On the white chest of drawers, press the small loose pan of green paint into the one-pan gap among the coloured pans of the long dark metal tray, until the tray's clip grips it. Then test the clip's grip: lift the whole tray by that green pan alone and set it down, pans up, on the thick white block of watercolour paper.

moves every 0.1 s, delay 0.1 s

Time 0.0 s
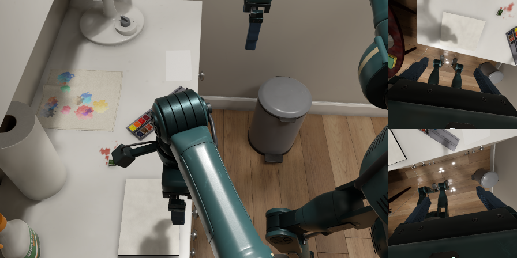C555 R532629407499600500504500600110e591593448 L496649320500600500504500600110e528602253

hold
R500503500 L500503500
R500510500e500509500 L500510500e500509500
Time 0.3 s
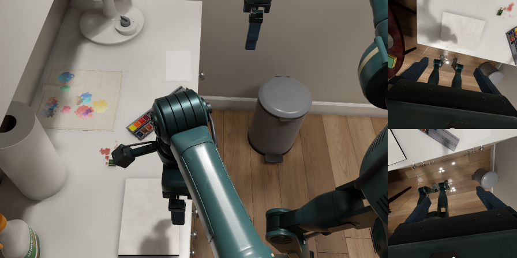C555 R532629406499600500504500600110e591593448 L496649320500600500504500600110e528602253

R500518500e500518500 L500518500e500518500
R500522500e500522500 L500522500e500522500
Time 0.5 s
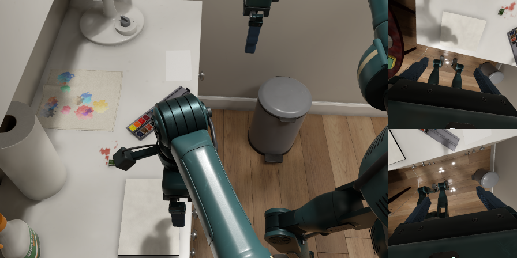C555 R532634406499600500504500600110e591597448 L496653320500600500504500600110e528606253

R500522500e500521500 L500522500e500521500
R500519500e500520500 L500519500e500520500
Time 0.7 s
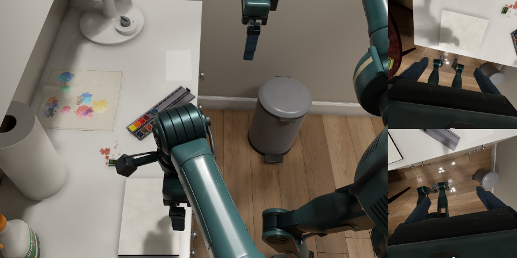C555 R532639406500600500504500600110e591602448 L496658320500600500504500600110e528611253

R500511500e500514499 L500511500e500514501
hold
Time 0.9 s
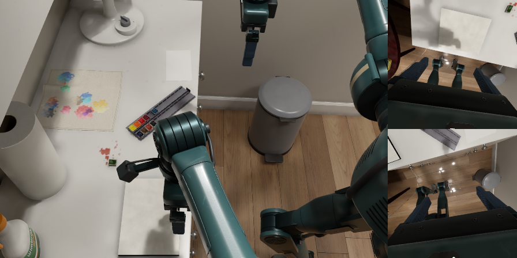C555 R532641406500600500504500600110e591605448 L496661320500600500504500600110e528615253

hold
R500500500
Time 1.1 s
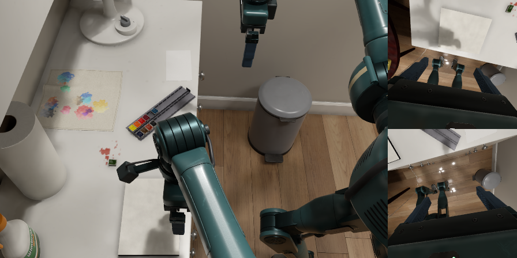C555 R532641406499600500504500600110e591605448 L496661320500600501504500600110e528615253

hold
hold
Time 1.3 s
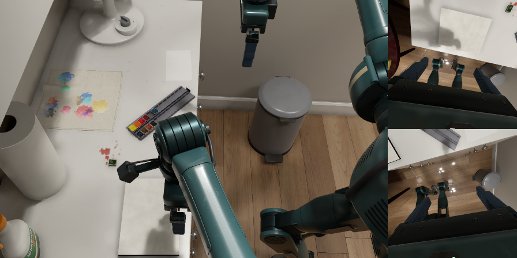C555 R532641406499600500504500600110e591605448 L496661320500600500504500600110e528615253

R498501500500510501460e497504501 L500500497
R495502499500520501460e493508502 L501500494
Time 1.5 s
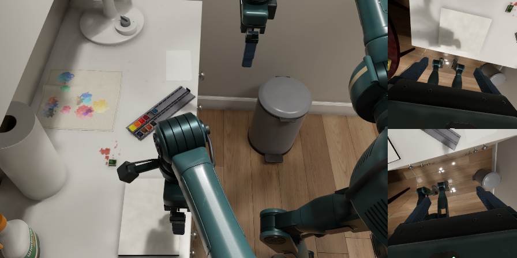C555 R531641406499600500511500599109e591606448 L496661320500600500504500600110e529615253

R492504497501525502460e491506501 L502500490
R489505496501528502460e492498497 L504500485
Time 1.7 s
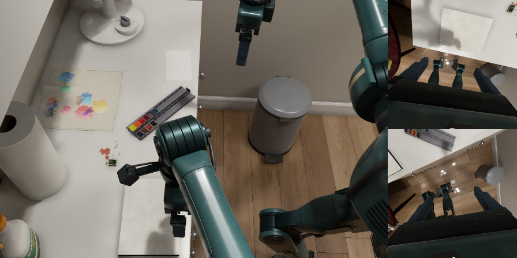C555 R530642406498600501529500596090e589607448 L497661318500600500504500600110e529615251

R486506494501532502460e490493494 L505500479
R482508492501534502460e485495493 L506500476
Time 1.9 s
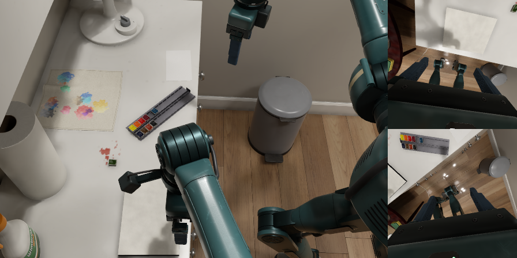C555 R527643405497600502551500586072e587606447 L498661313500600501504499600110e530615246

R480510490502536502460e481493490 L506500473
R479510489503538502500e481488486 L507500472
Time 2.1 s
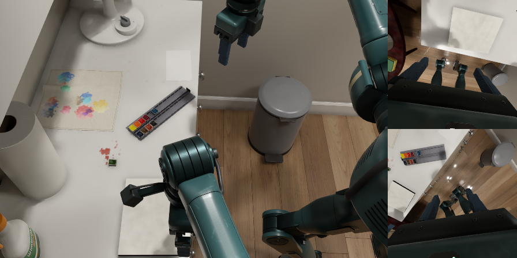C555 R522646403496600504573500568054e582604445 L499661308500600501504499600110e532615240

R479510489503541502500e480485483 L507500471
R479509488503543502500e479484481 L507500470
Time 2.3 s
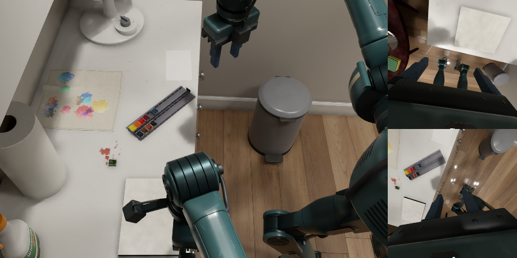C555 R517648400497600508590499543036e578601441 L501661301500600501504499600110e534616234

R479510488503544502500e477487479 L506500472
R480510487504545501500e473495480 L506500475
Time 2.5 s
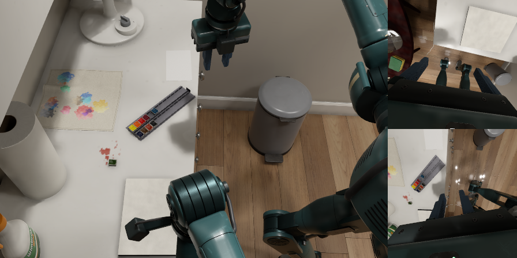C555 R513650397499599511599500511032e573598436 L503661295500600501504499600110e537616228

R480510487504547500500e472496478 L505500479
R480510486503547500500e474493474 L504500483
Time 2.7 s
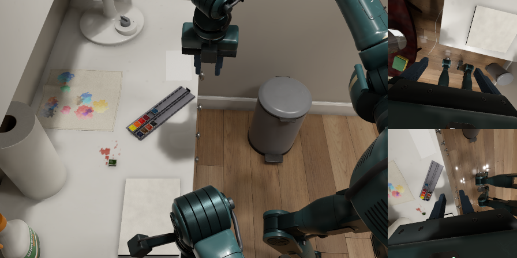C555 R508652395504599513597500475032e566597431 L504661290500600501504499600110e539617224

R480510485503548499500e473499475 L503500488
R479510485503548499500e472506477 L502500493
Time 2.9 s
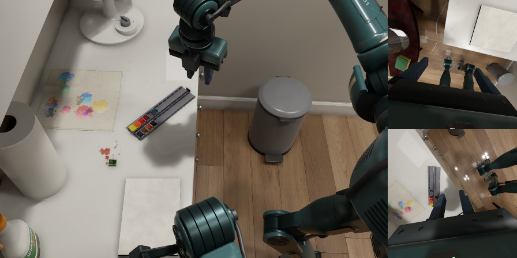C555 R504654391510599513581500442032e560596425 L505661287500600501504499600110e540617222

R478511484503549498500 L501500497
R478511483502549498500 L500500499
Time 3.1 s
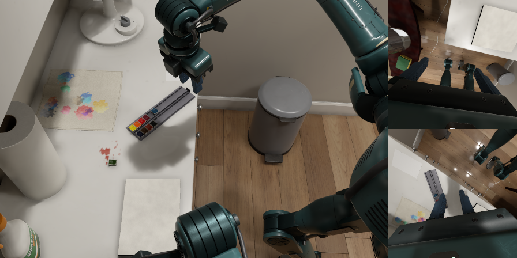C555 R499656388516598510554500416032e554598419 L505661286500600501504499600110e541617221

R478510483501548498500
R477511484501547497500e478516482
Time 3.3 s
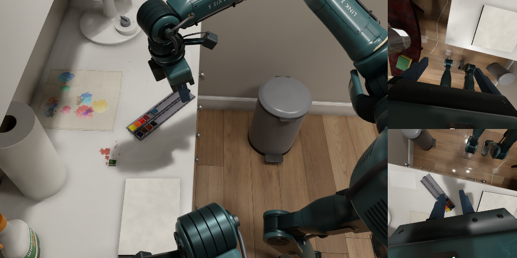C555 R494658384521598504521500402032e549600414 L505661286500600501504499600110e541617221

R476512484500547497500
R476512483500546497500
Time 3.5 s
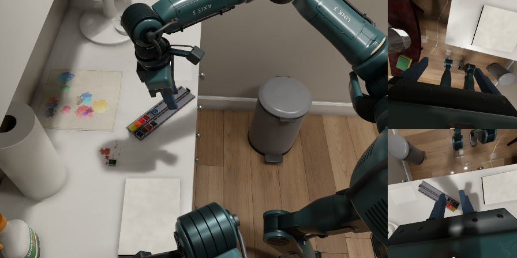C555 R488661380524597496484500401032e544604410 L505661286500600500504500600110e541617221

R476511483500544498500e485518487
R475512484499543498500
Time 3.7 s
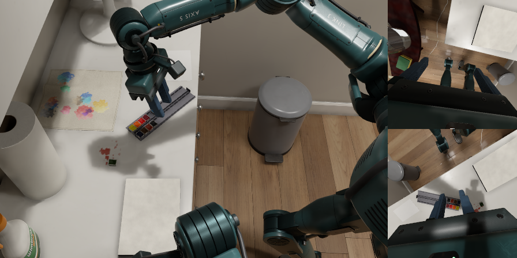C555 R483663376523597488452500412032e541608407 L505661286500600501504499600110e541617221

R475513486498542498500
R475513485498539499500
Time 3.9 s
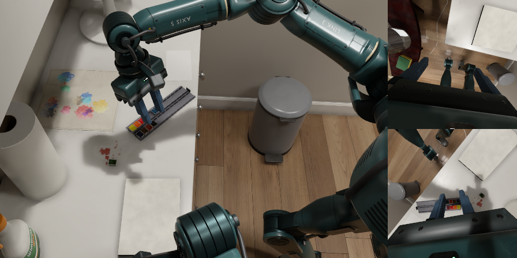C555 R477666373520596479427500432032e538611405 L505661286500600500504500600110e541617221

R475513485498537499500
R475514486498535499500e493516494
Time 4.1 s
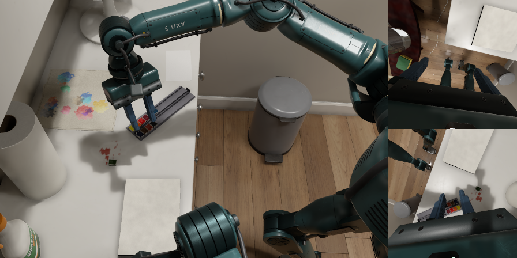C555 R472669370514595473410500456032e536614403 L505661286500600501504499600110e541617221

R476515487498532500500
R476516488498530500500
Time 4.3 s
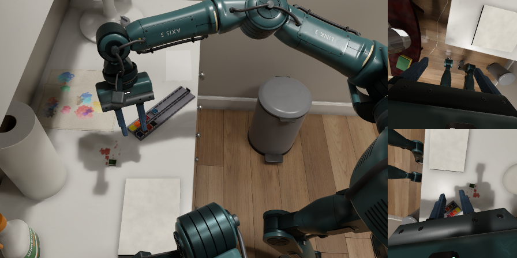C555 R466673367507595469402500479032e535618401 L505661286500600500504500600110e541617221

R478517489498526500500
R479519489498522501500
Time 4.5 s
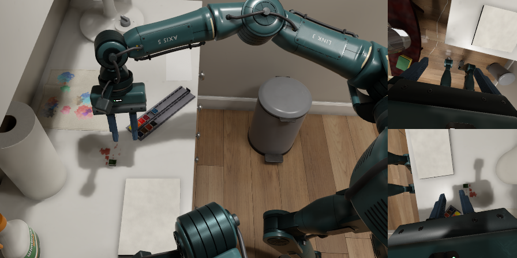C555 R461676364501594467400501500032e534620399 L505661286500600501504499600110e541617221

R482519490499513501500
R486518492
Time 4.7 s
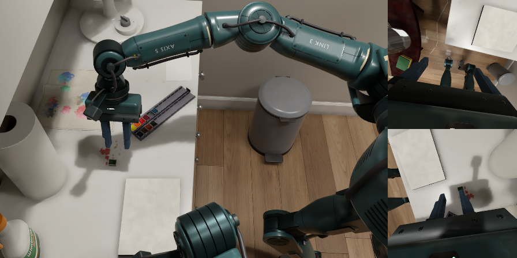C555 R457681362496594466401500511032e532624396 L505661286500600500504500600110e541617221

R490516493
R493514495
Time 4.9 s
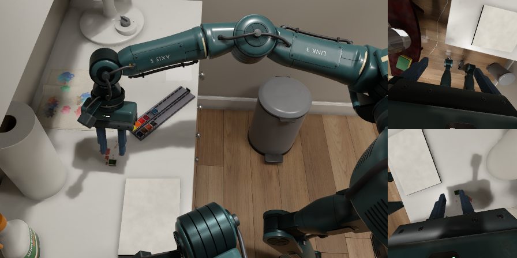C555 R455684361496594466401500512032e530628391 L505661286500600501504499600110e541617221

R495509497
R497506497
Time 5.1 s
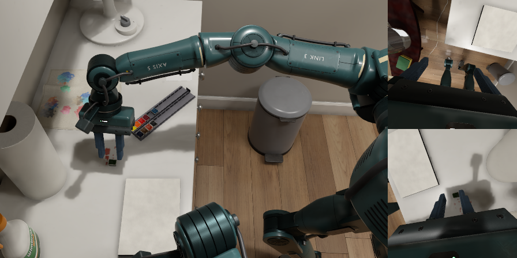C555 R454687360496594466401500511032e530631389 L505661286500600500504500600110e541617221

hold
R500501500
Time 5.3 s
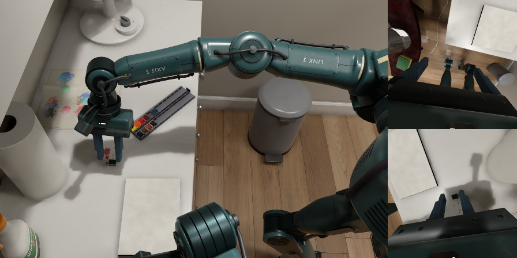C555 R453687359496594466401500511032e530632388 L505661286500600501504499600110e541617221

hold
hold
R499507501500498500500
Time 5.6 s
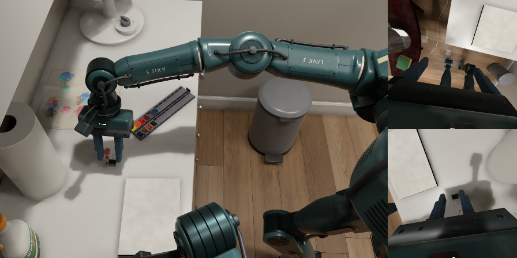C555 R453687360496594466401500511032e530632388 L505661286500600501504499600110e541617221

R498514502500496500500
R499520501500496500500
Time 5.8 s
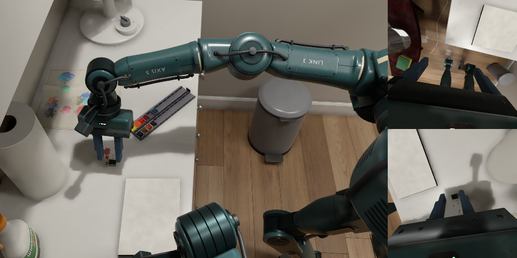C555 R453689360497594466400500509032e529635385 L505661286500600501504499600110e541617221

R500522501e499524481
R500517501500499500500e500519484
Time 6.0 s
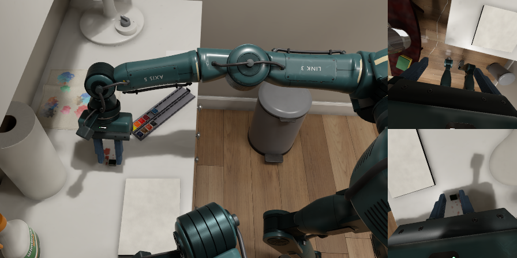C555 R453694360498594466400500507032e529640381 L505661286500600501504499600110e541617221

R500509499
R500504500
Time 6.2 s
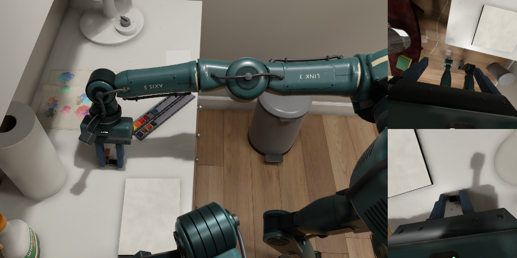C555 R453697360498594466400500506032e529642379 L505661286500600501504499600110e541617221

hold
hold
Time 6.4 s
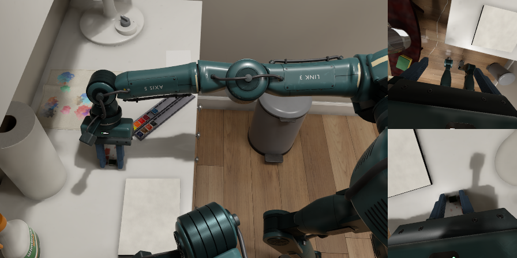C555 R453697360498594466400500506032e529642379 L505661286500600501504499600110e541617221

R500498500
R500495500
R500495500
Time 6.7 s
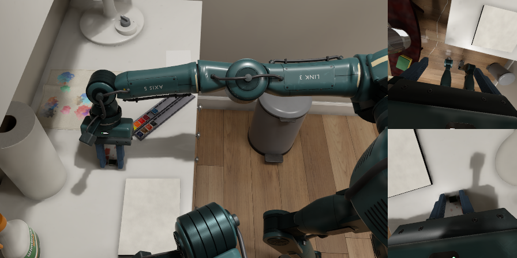C555 R453696360498594466400500506032e529642380 L505661286500600501504499600110e541617221

hold
hold
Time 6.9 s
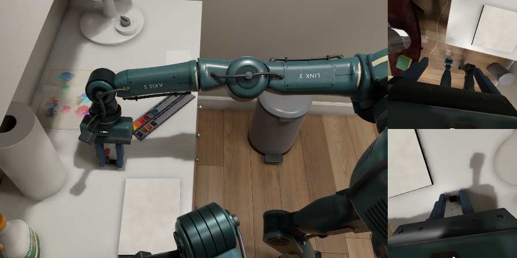C555 R453696360498594466400500506032e529641380 L505661286500600501504499600110e541617221

hold
R500499500500500500493
hold
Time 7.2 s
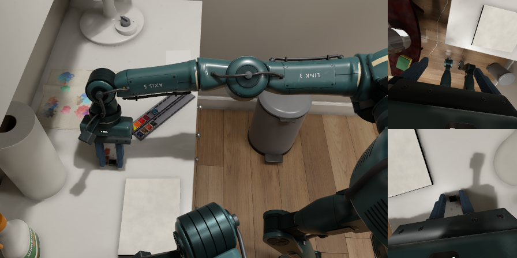C555 R453696360498594466400500506032e529641380 L505661286500600501504499600110e541617221

R500500500500500500493
R500501500500500500493
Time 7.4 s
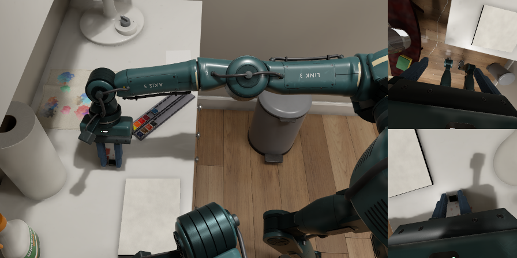C555 R453695360498594466400500506022e529641380 L505661286500600501504499600110e541617221

R500500500500500500493
R500500500500500500493
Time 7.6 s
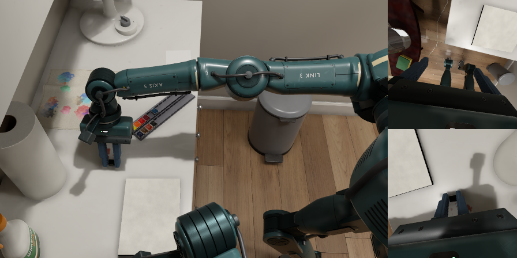C555 R453696360498594466400500506019e529641380 L505661286500600501504499600110e541617221

hold
R500500500500500500493
hold
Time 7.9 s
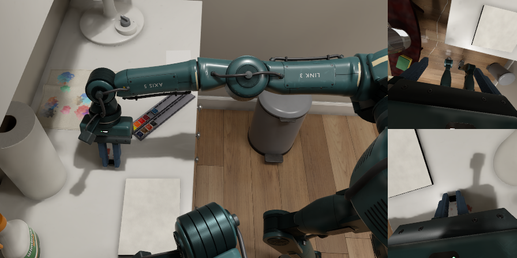C555 R453696360498594466400500506018e529641380 L505661286500600501504499600110e541617221

hold
R500494500
R499489501
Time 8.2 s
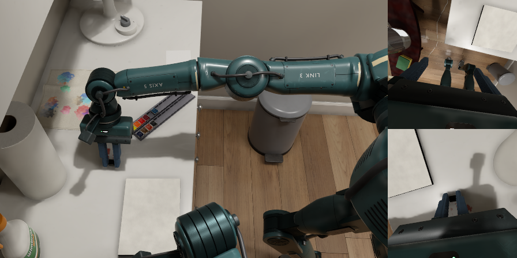C555 R453695360498594466400500506018e529640380 L505661286500600501504499600110e541617221

R500487504501503500500
R503487507500505500500
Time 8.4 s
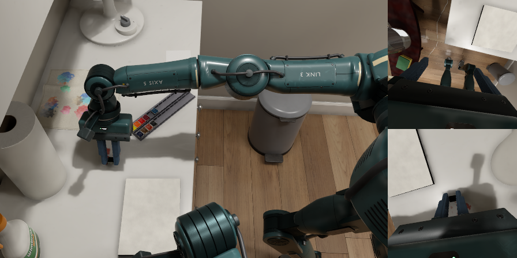C555 R452692361498594466400500508018e529638382 L505661286500600501504499600110e541617221

R505487509500506500500
R506488511500507500500
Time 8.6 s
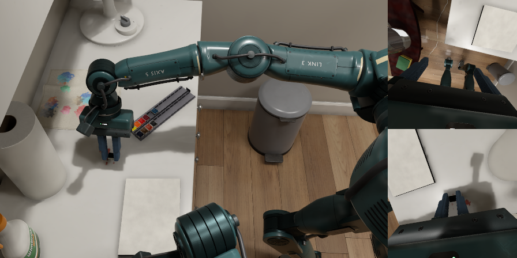C555 R454689363496594466401500512018e530631391 L505661286500600500504500600110e541617221

R510493520500511500500
R515497531500516500500
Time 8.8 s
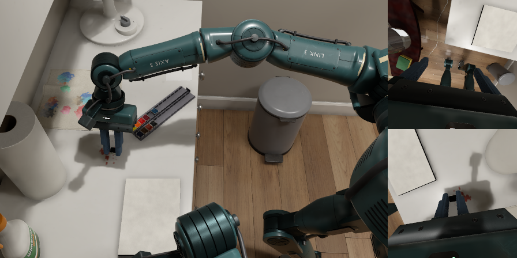C555 R456687367493594467402500520018e532626399 L505661286500600501504499600110e541617221

R519499537499519500500e523482552
R520500536500520500500e525488548
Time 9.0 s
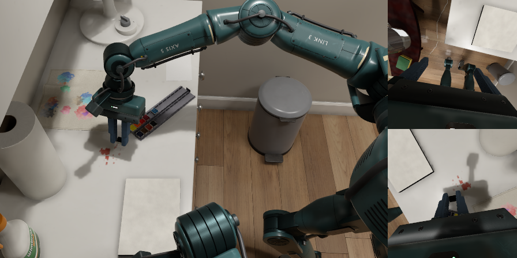C555 R460687375488594468406500535018e537622411 L505661286500600501504499600110e541617221

R520500536500520499500e526492542
R520500537500519499500
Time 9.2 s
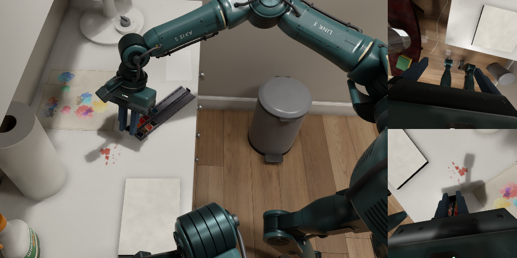C555 R464687383483594470413500549018e543620420 L505661286500600501504499600110e541617221

R519501536500517500500
R517502532500515500500e523499527
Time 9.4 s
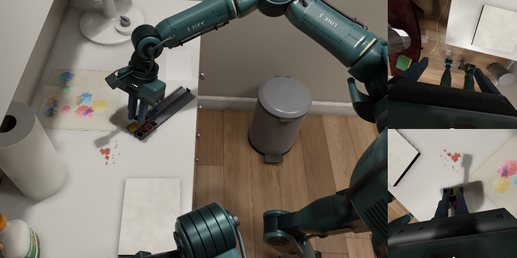C555 R468687391479594473420500560018e549618427 L505661286500600501504499600110e541617221

R512505522500511499500e516505519
R506508513500506499500
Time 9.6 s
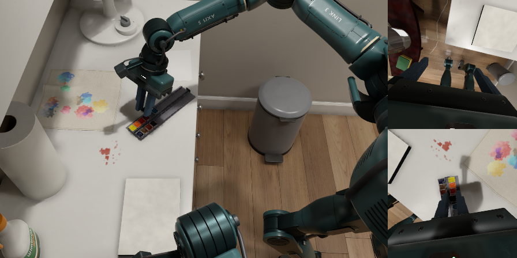C555 R471688397477594475426500567018e553619432 L505661286500600501504499600110e541617221

R502508505
R501507501
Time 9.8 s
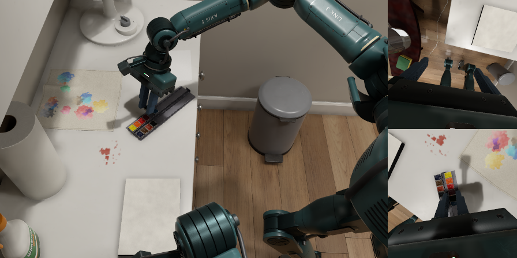C555 R472690398477594475427500569018e553620433 L505661286500600501504499600110e541617221

R500505500
R500504500
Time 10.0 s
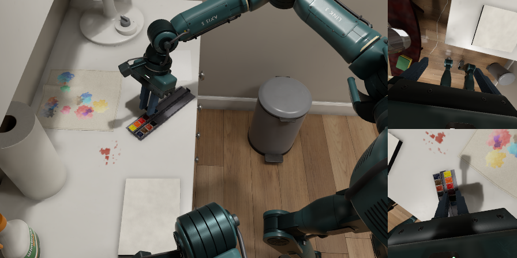C555 R472691398477594475427500569018e553620433 L505661286500600501504499600110e541617221

hold
hold
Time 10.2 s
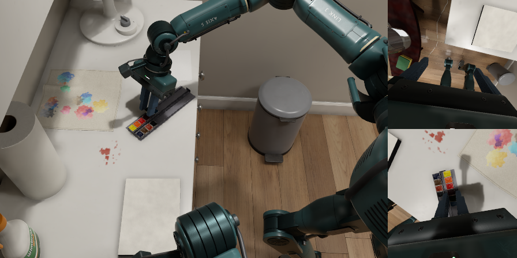C555 R472692398477594475427500569018e553620433 L505661286500600501504499600110e541617221

R500500500
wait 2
R502501500
R503501499
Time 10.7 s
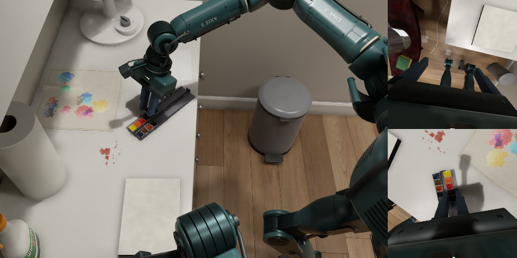C555 R472692398477594475427500568018e553620433 L505661286500600501504499600110e541617221

R502502500
R501503500
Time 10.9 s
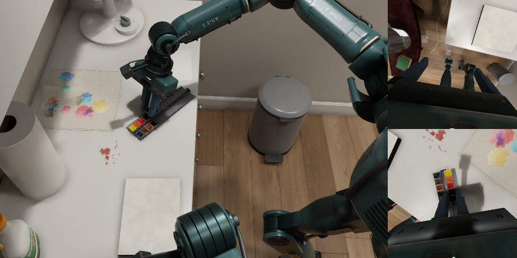C555 R473692398477594475427500569018e554620433 L505661286500600501504499600110e541617221

R500503500
R500502500
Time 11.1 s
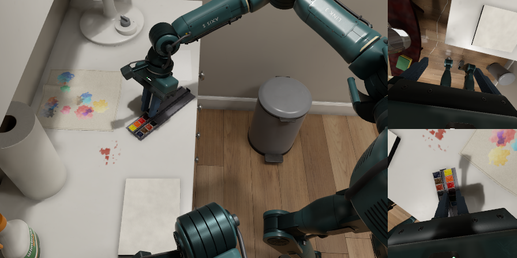C555 R473693398477594475427500569018e554621433 L505661286500600501504499600110e541617221

R500502500
R500503500
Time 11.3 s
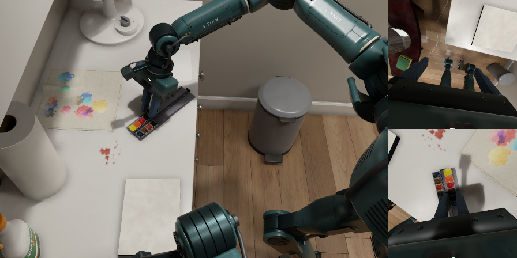C555 R473693398477594475427500569018e553621433 L505661286500600501504499600110e541617221

R500500500
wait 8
R499500499
R500501499
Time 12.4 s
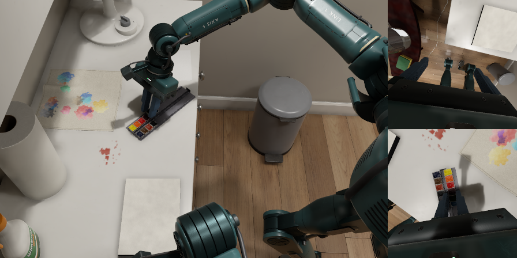C555 R473693398477594475427500569018e553621433 L505661286500600501504499600110e541617221

R500502500
R500503501
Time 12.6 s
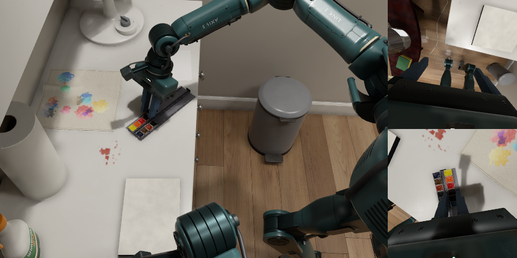C555 R473693398477594475427500568018e553621433 L505661286500600501504499600110e541617221

R500503500
R500503500
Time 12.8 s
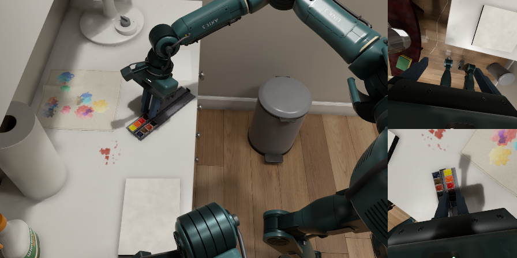C555 R472694398477594475427500569018e553621433 L505661286500600501504499600110e541617221

R500503500
R500502500
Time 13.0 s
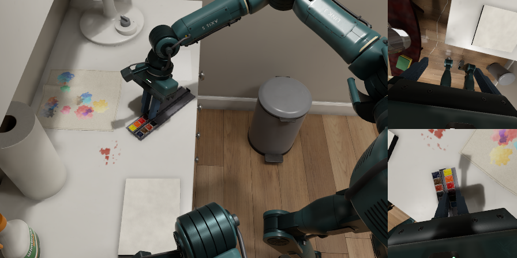C555 R472695398477594475427500569018e553622433 L505661286500600501504499600110e541617221

R500502500
R500502500
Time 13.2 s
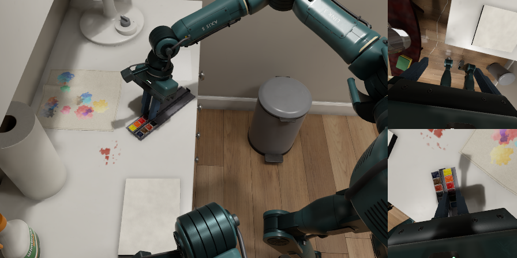C555 R472695398477594475427500569018e553622433 L505661286500600501504499600110e541617221

R500500500
hold
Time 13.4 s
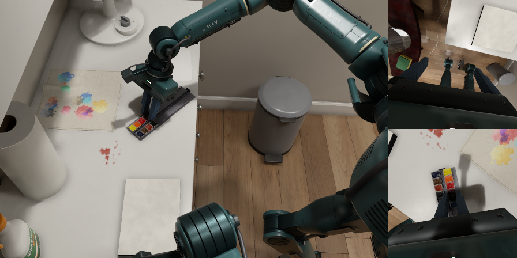C555 R472695398477594475427500569018e553622433 L505661286500600501504499600110e541617221

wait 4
R500500500500500500510
R500500500500500500504
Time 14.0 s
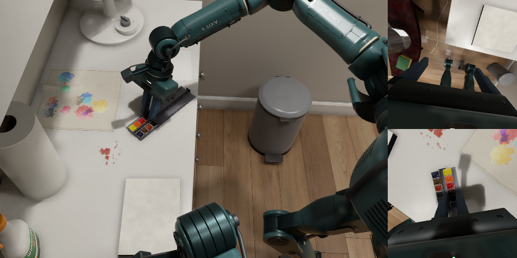C555 R472695398477594475427500569018e553622433 L505661286500600501504499600110e541617221

hold
R500498500
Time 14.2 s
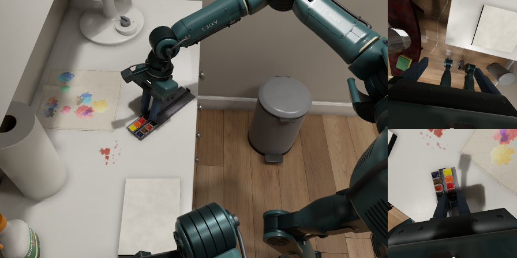C555 R472695398477594475427500569022e553622433 L505661286500600501504499600110e541617221

R499496499
R499496499
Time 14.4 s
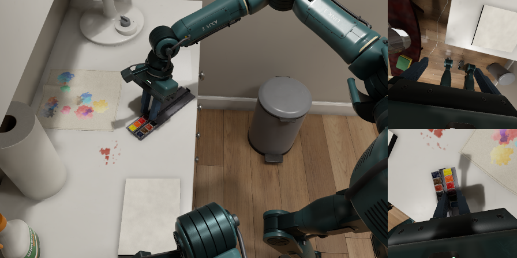C555 R472694398477594475427500569022e553621433 L505661286500600501504499600110e541617221

hold
R500499500
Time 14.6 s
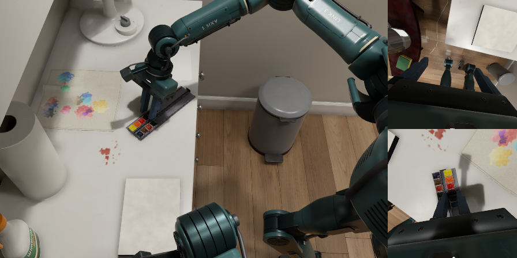C555 R472694398477594475427500569022e553621433 L505661286500600501504499600110e541617221

hold
R500500500500500500492
hold
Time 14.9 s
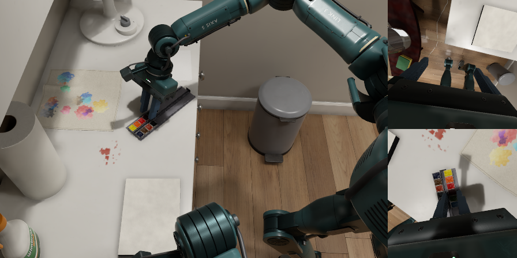C555 R472694397477594475427500569017e553621433 L505661286500600501504499600110e541617221

hold
R500501500
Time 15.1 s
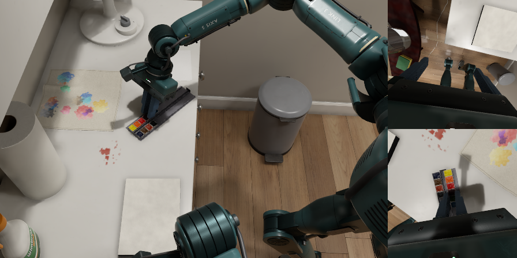C555 R472694398477594475427500569014e553621433 L505661286500600501504499600110e541617221

R500502500
R500502500
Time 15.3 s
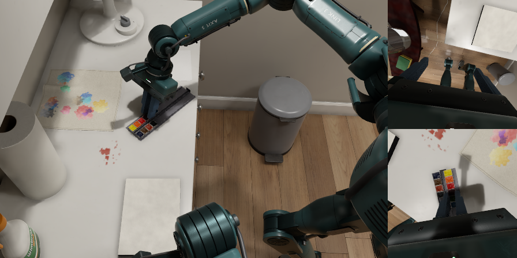C555 R472694398477594475427500569014e553621433 L505661286500600501504499600110e541617221

R500502500
R500502500
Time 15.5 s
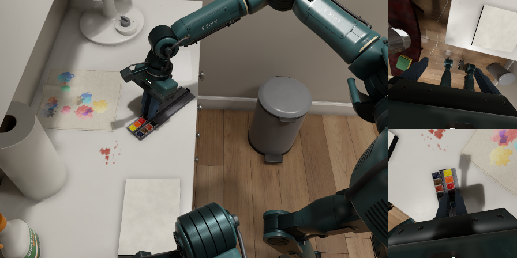C555 R472694398477594475427500569014e553621433 L505661286500600501504499600110e541617221

R500503500
R500504500
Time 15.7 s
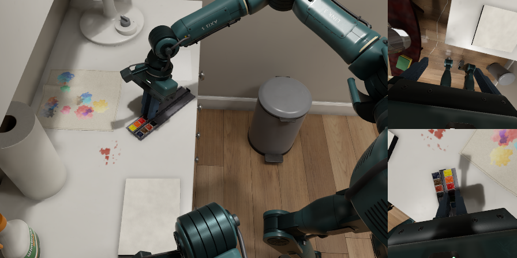C555 R472695397477594475427500569014e553622433 L505661286500600501504499600110e541617221

R500500500
hold
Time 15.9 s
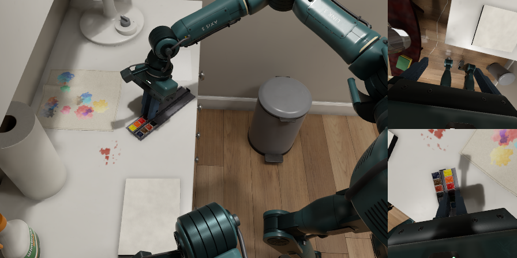C555 R472695398477594475427500569014e553622433 L505661286500600501504499600110e541617221

hold
hold
hold
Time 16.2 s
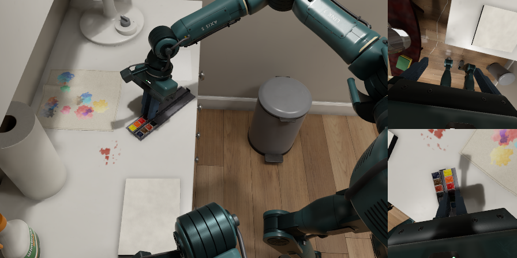C555 R472695398477594475427500569014e553622433 L505661286500600501504499600110e541617221

hold
R500499500
R500498500
hold
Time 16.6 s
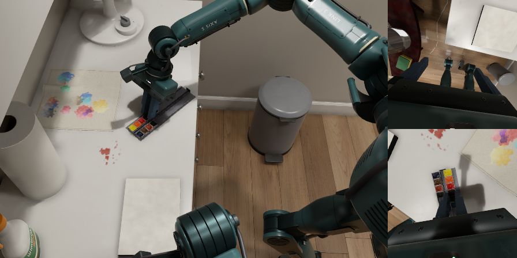C555 R472694398477594475427500568014e553621433 L505661286500600501504499600110e541617221

hold
hold
R500500500500500500509
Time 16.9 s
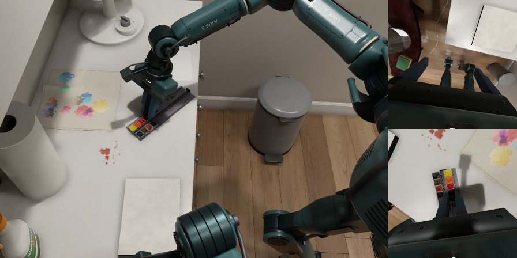C555 R472694397477594475427500568014e553621433 L505661286500600501504499600110e541617221

hold
hold
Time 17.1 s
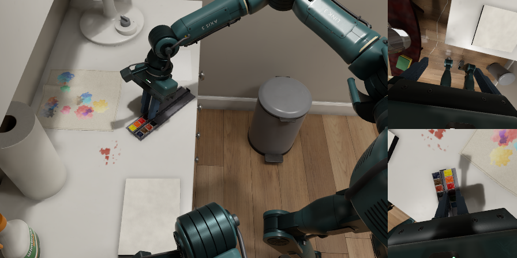C555 R472694397477594475427500568023e553621433 L505661286500600501504499600110e541617221

hold
R500501500
R500503500
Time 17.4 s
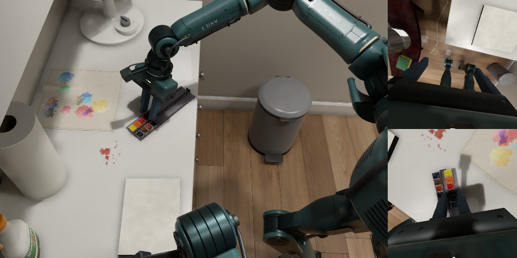C555 R472694397477594475427500569023e553621433 L505661286500600501504499600110e541617221

R500503500
R500502500
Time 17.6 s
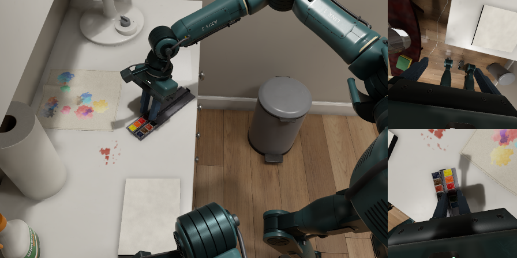C555 R472695397477594475427500569023e553622433 L505661286500600501504499600110e541617221

hold
hold
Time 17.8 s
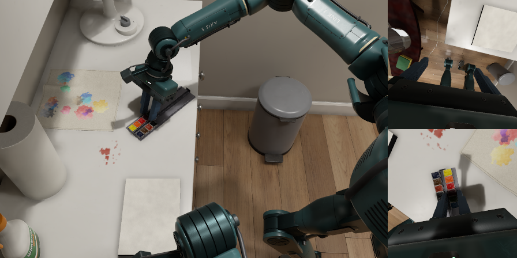C555 R472695397477594475427500569023e553622433 L505661286500600501504499600110e541617221

hold
R499499499500500501500
R499499499499500501500
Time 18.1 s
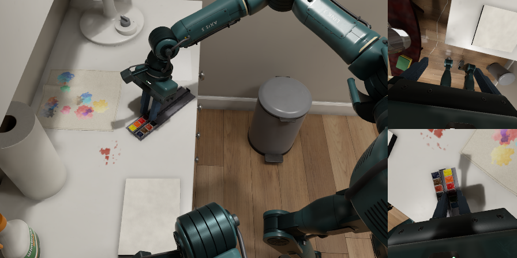C555 R472695397476594475427500568023e553622433 L505661286500600501504499600110e541617221

hold
hold
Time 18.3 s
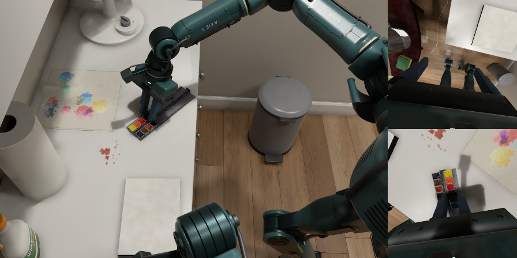C555 R472695397476594474427500569023e553622433 L505661286500600501504499600110e541617221

hold
R500500499500500500497
hold
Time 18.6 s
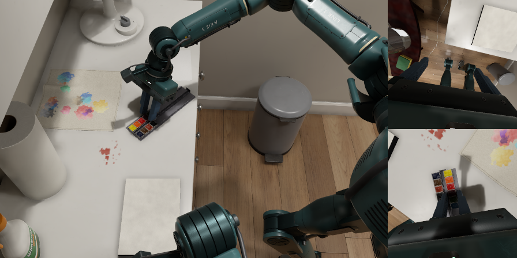C555 R472695397476594474427500569022e553622433 L505661286500600501504499600110e541617221

R500500500500500500497
hold
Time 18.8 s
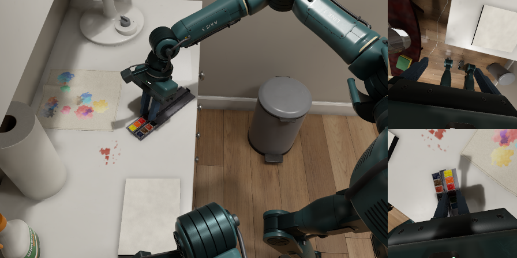C555 R472695397476594474427500569018e553622433 L505661286500600501504499600110e541617221

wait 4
R499496500
R499492500
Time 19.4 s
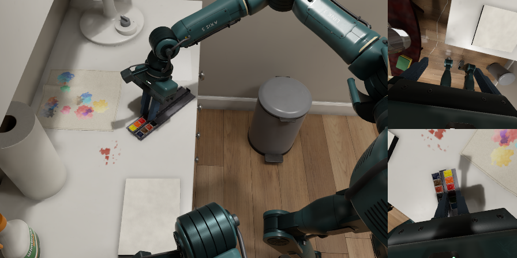C555 R472695397476594474427500569018e553622433 L505661286500600501504499600110e541617221

R500490499
R501492500
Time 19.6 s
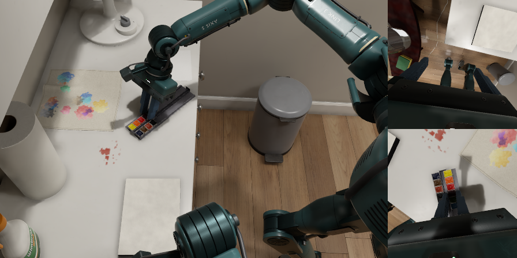C555 R472693397476594474427500569018e553621433 L505661286500600501504499600110e541617221

R500495500
hold
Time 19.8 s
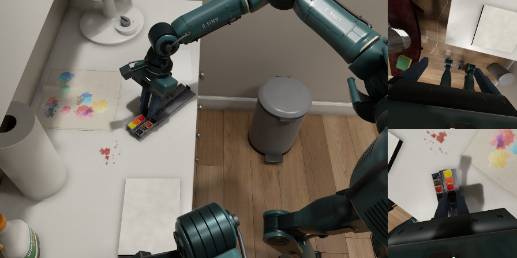C555 R472691397476594474427500569018e554620433 L505661286500600501504499600110e541617221

hold
hold
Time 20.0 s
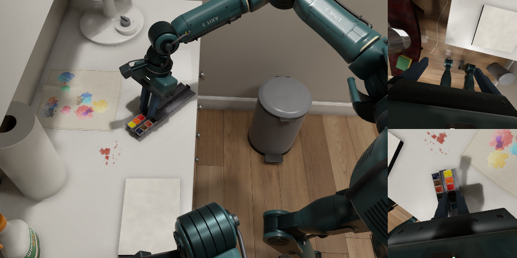C555 R472691397476594474427500569018e553620433 L505661286500600501504499600110e541617221

R500495499
R500491495500498500500
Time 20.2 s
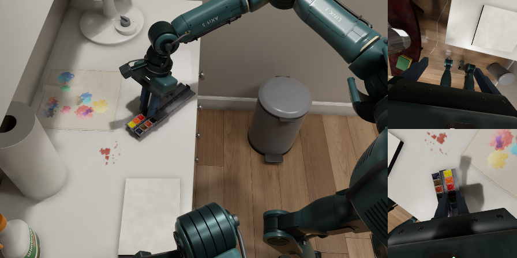C555 R472690397476594474427500569018e554620433 L505661286500600500504500600110e541617221

R501488485500495500500
R502490475500492500500
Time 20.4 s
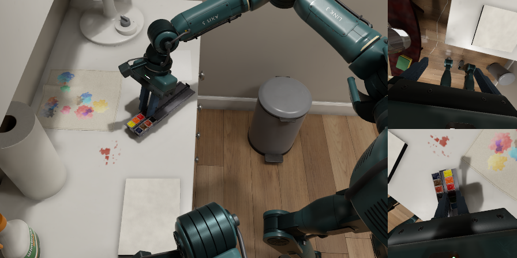C555 R472688394477594473425500566018e553619432 L505661286500600500504500600110e541617221

R502494465500490500500
R502497458500488500500
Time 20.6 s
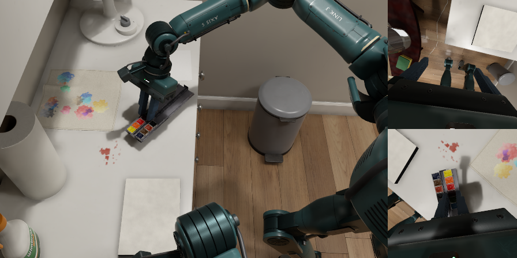C555 R472686386479594472420500560018e551618430 L505661286500600500504500600110e541617221

R502499455500487500500
R503500454500487500500
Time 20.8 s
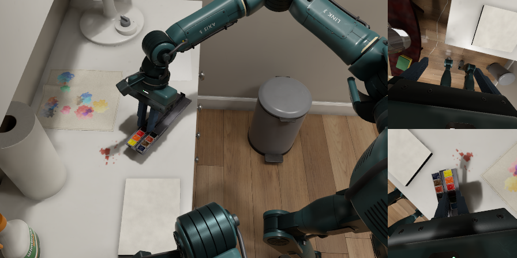C555 R473686377482594470414500552018e548618426 L505661286500600500504500600110e541617221

R503500454500486500500
R502500453500486500500
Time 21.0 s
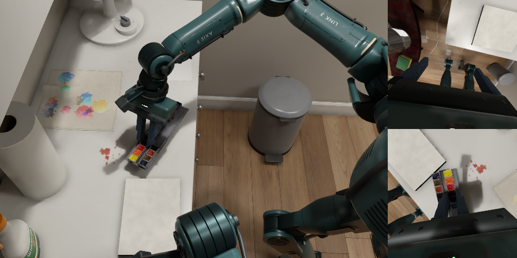C555 R473686366485594469409500542018e544618421 L505661286500600500504500600110e541617221

R502500454499486500500
R503500455499486500500
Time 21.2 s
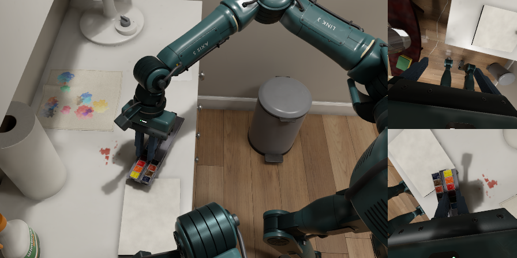C555 R474686356489594467405500532018e540619415 L505661286500600500504500600110e541617221

R503500455500486500500
R502499454500487500500
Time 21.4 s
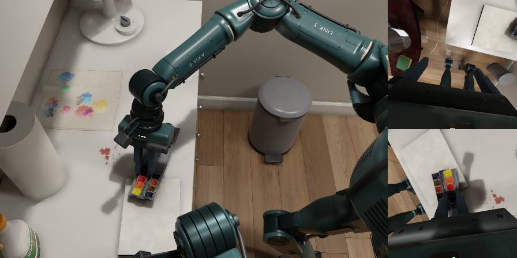C555 R474686346492594466402500522018e537620409 L505661286500600500504500600110e541617221

R503500454500488500500
R503501455500489500500
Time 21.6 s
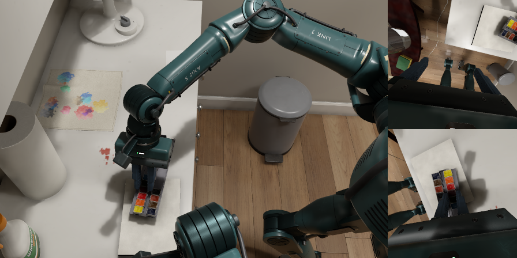C555 R475686336496594465401500512018e534621401 L505661286500600500504500600110e541617221

R502504458499491500500
R502507463499493500500
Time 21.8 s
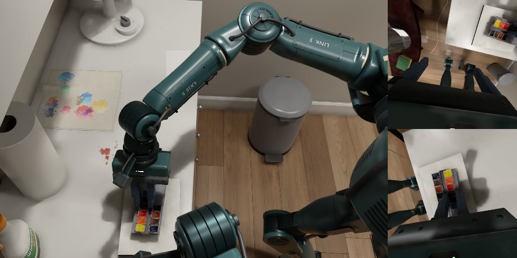C555 R476687326499594465400500505018e532623394 L505661286500600500504500600110e541617221

R501510475500496500500
R500513487
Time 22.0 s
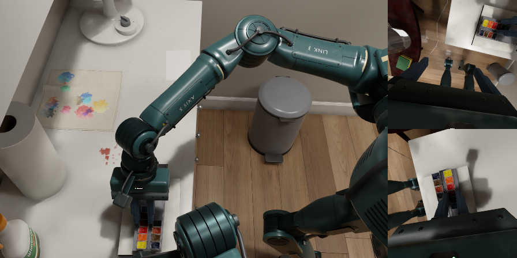C555 R476689320500594465400501501018e530625388 L505661286500600501504499600110e541617221

R500512495
R500507499
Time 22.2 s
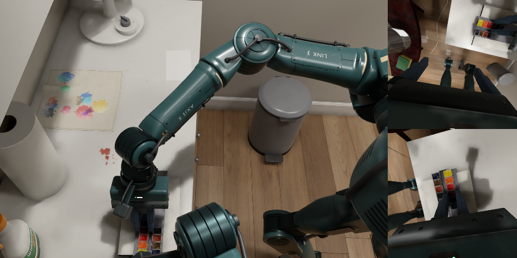C555 R476692319500594465400501501018e530627387 L505661286500600500504500600110e541617221

hold
R500502501
hold
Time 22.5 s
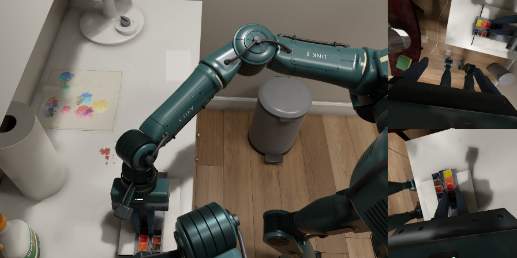C555 R476692319500594465400500501018e530627387 L505661286500600501504499600110e541617221

hold
R500500500500500500500
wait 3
R500500500500500500515
hold
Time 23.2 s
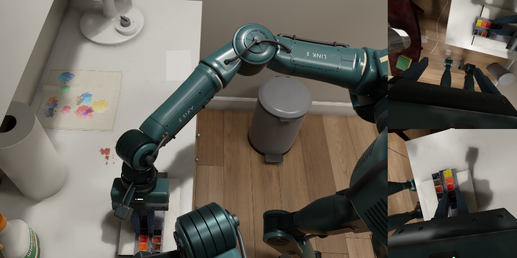C555 R476692319500594465400500501019e530627387 L505661286500600501504499600110e541617221

hold
hold
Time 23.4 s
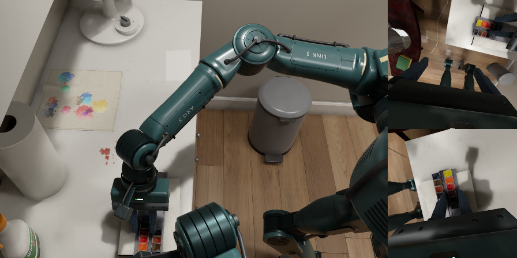C555 R476692319500594465400500501033e530627387 L505661286500600501504499600110e541617221

R500498500
R500492500
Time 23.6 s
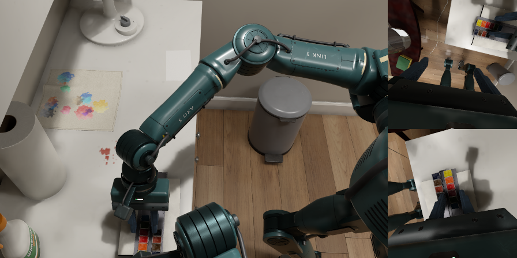C555 R476692319500594465400500501033e530627387 L505661286500600501504499600110e541617221

R501483501
R503471502
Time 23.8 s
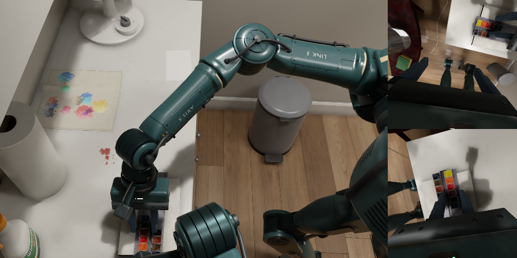C555 R476690319500594465400500501033e530625388 L505661286500600501504499600110e541617221

R509463504
R517463506
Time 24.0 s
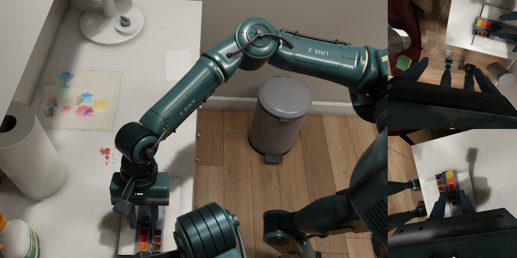C555 R477682319500594465400500501033e532620390 L505661286500600501504499600110e541617221

R520469508
R516479507
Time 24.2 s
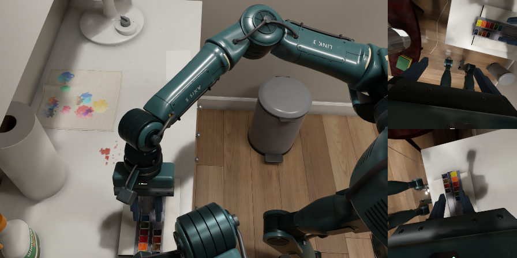C555 R481674321499594465400500501033e534615394 L505661286500600501504499600110e541617221

R510488504
hold
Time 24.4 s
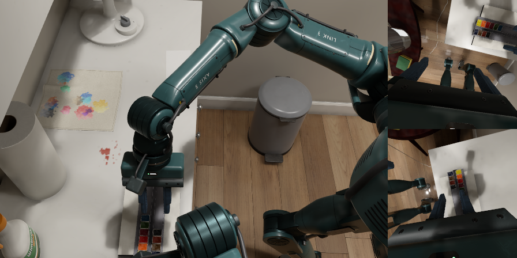C555 R484670322499594465400500501033e535613396 L505661286500600501504499600110e541617221

hold
hold
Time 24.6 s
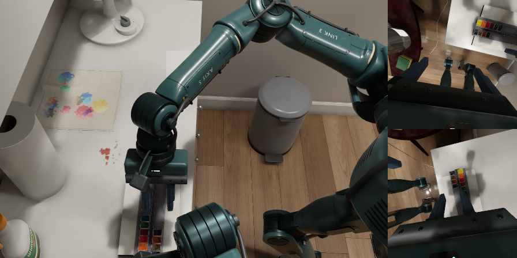C555 R485670322499594465400500501033e535613396 L505661286500600501504499600110e541617221

R500500500
hold
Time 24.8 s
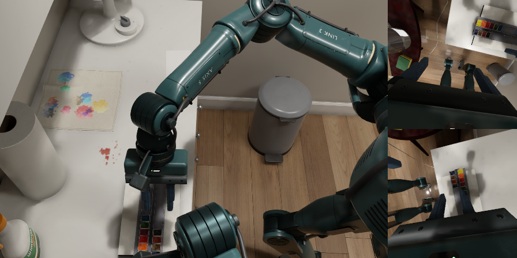C555 R485670322500594465400500501033e535613396 L505661286500600501504499600110e541617221

hold
hold
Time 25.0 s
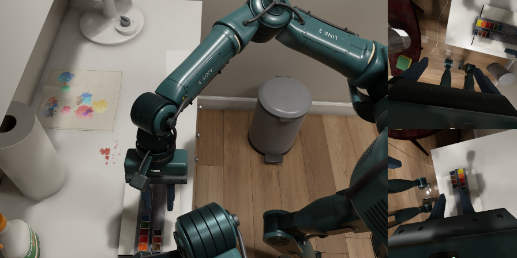C555 R485670322500594465400500501033e535613396 L505661286500600501504499600110e541617221

hold
hold
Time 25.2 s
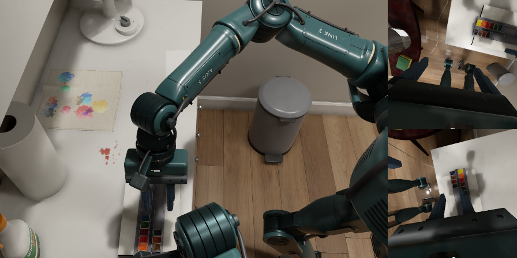C555 R485670322500594465400500501033e535613396 L505661286500600501504499600110e541617221

hold
hold
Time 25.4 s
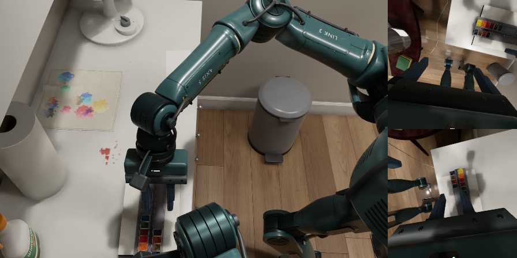C555 R485670322500594465400500501033e535613396 L505661286500600501504499600110e541617221

done
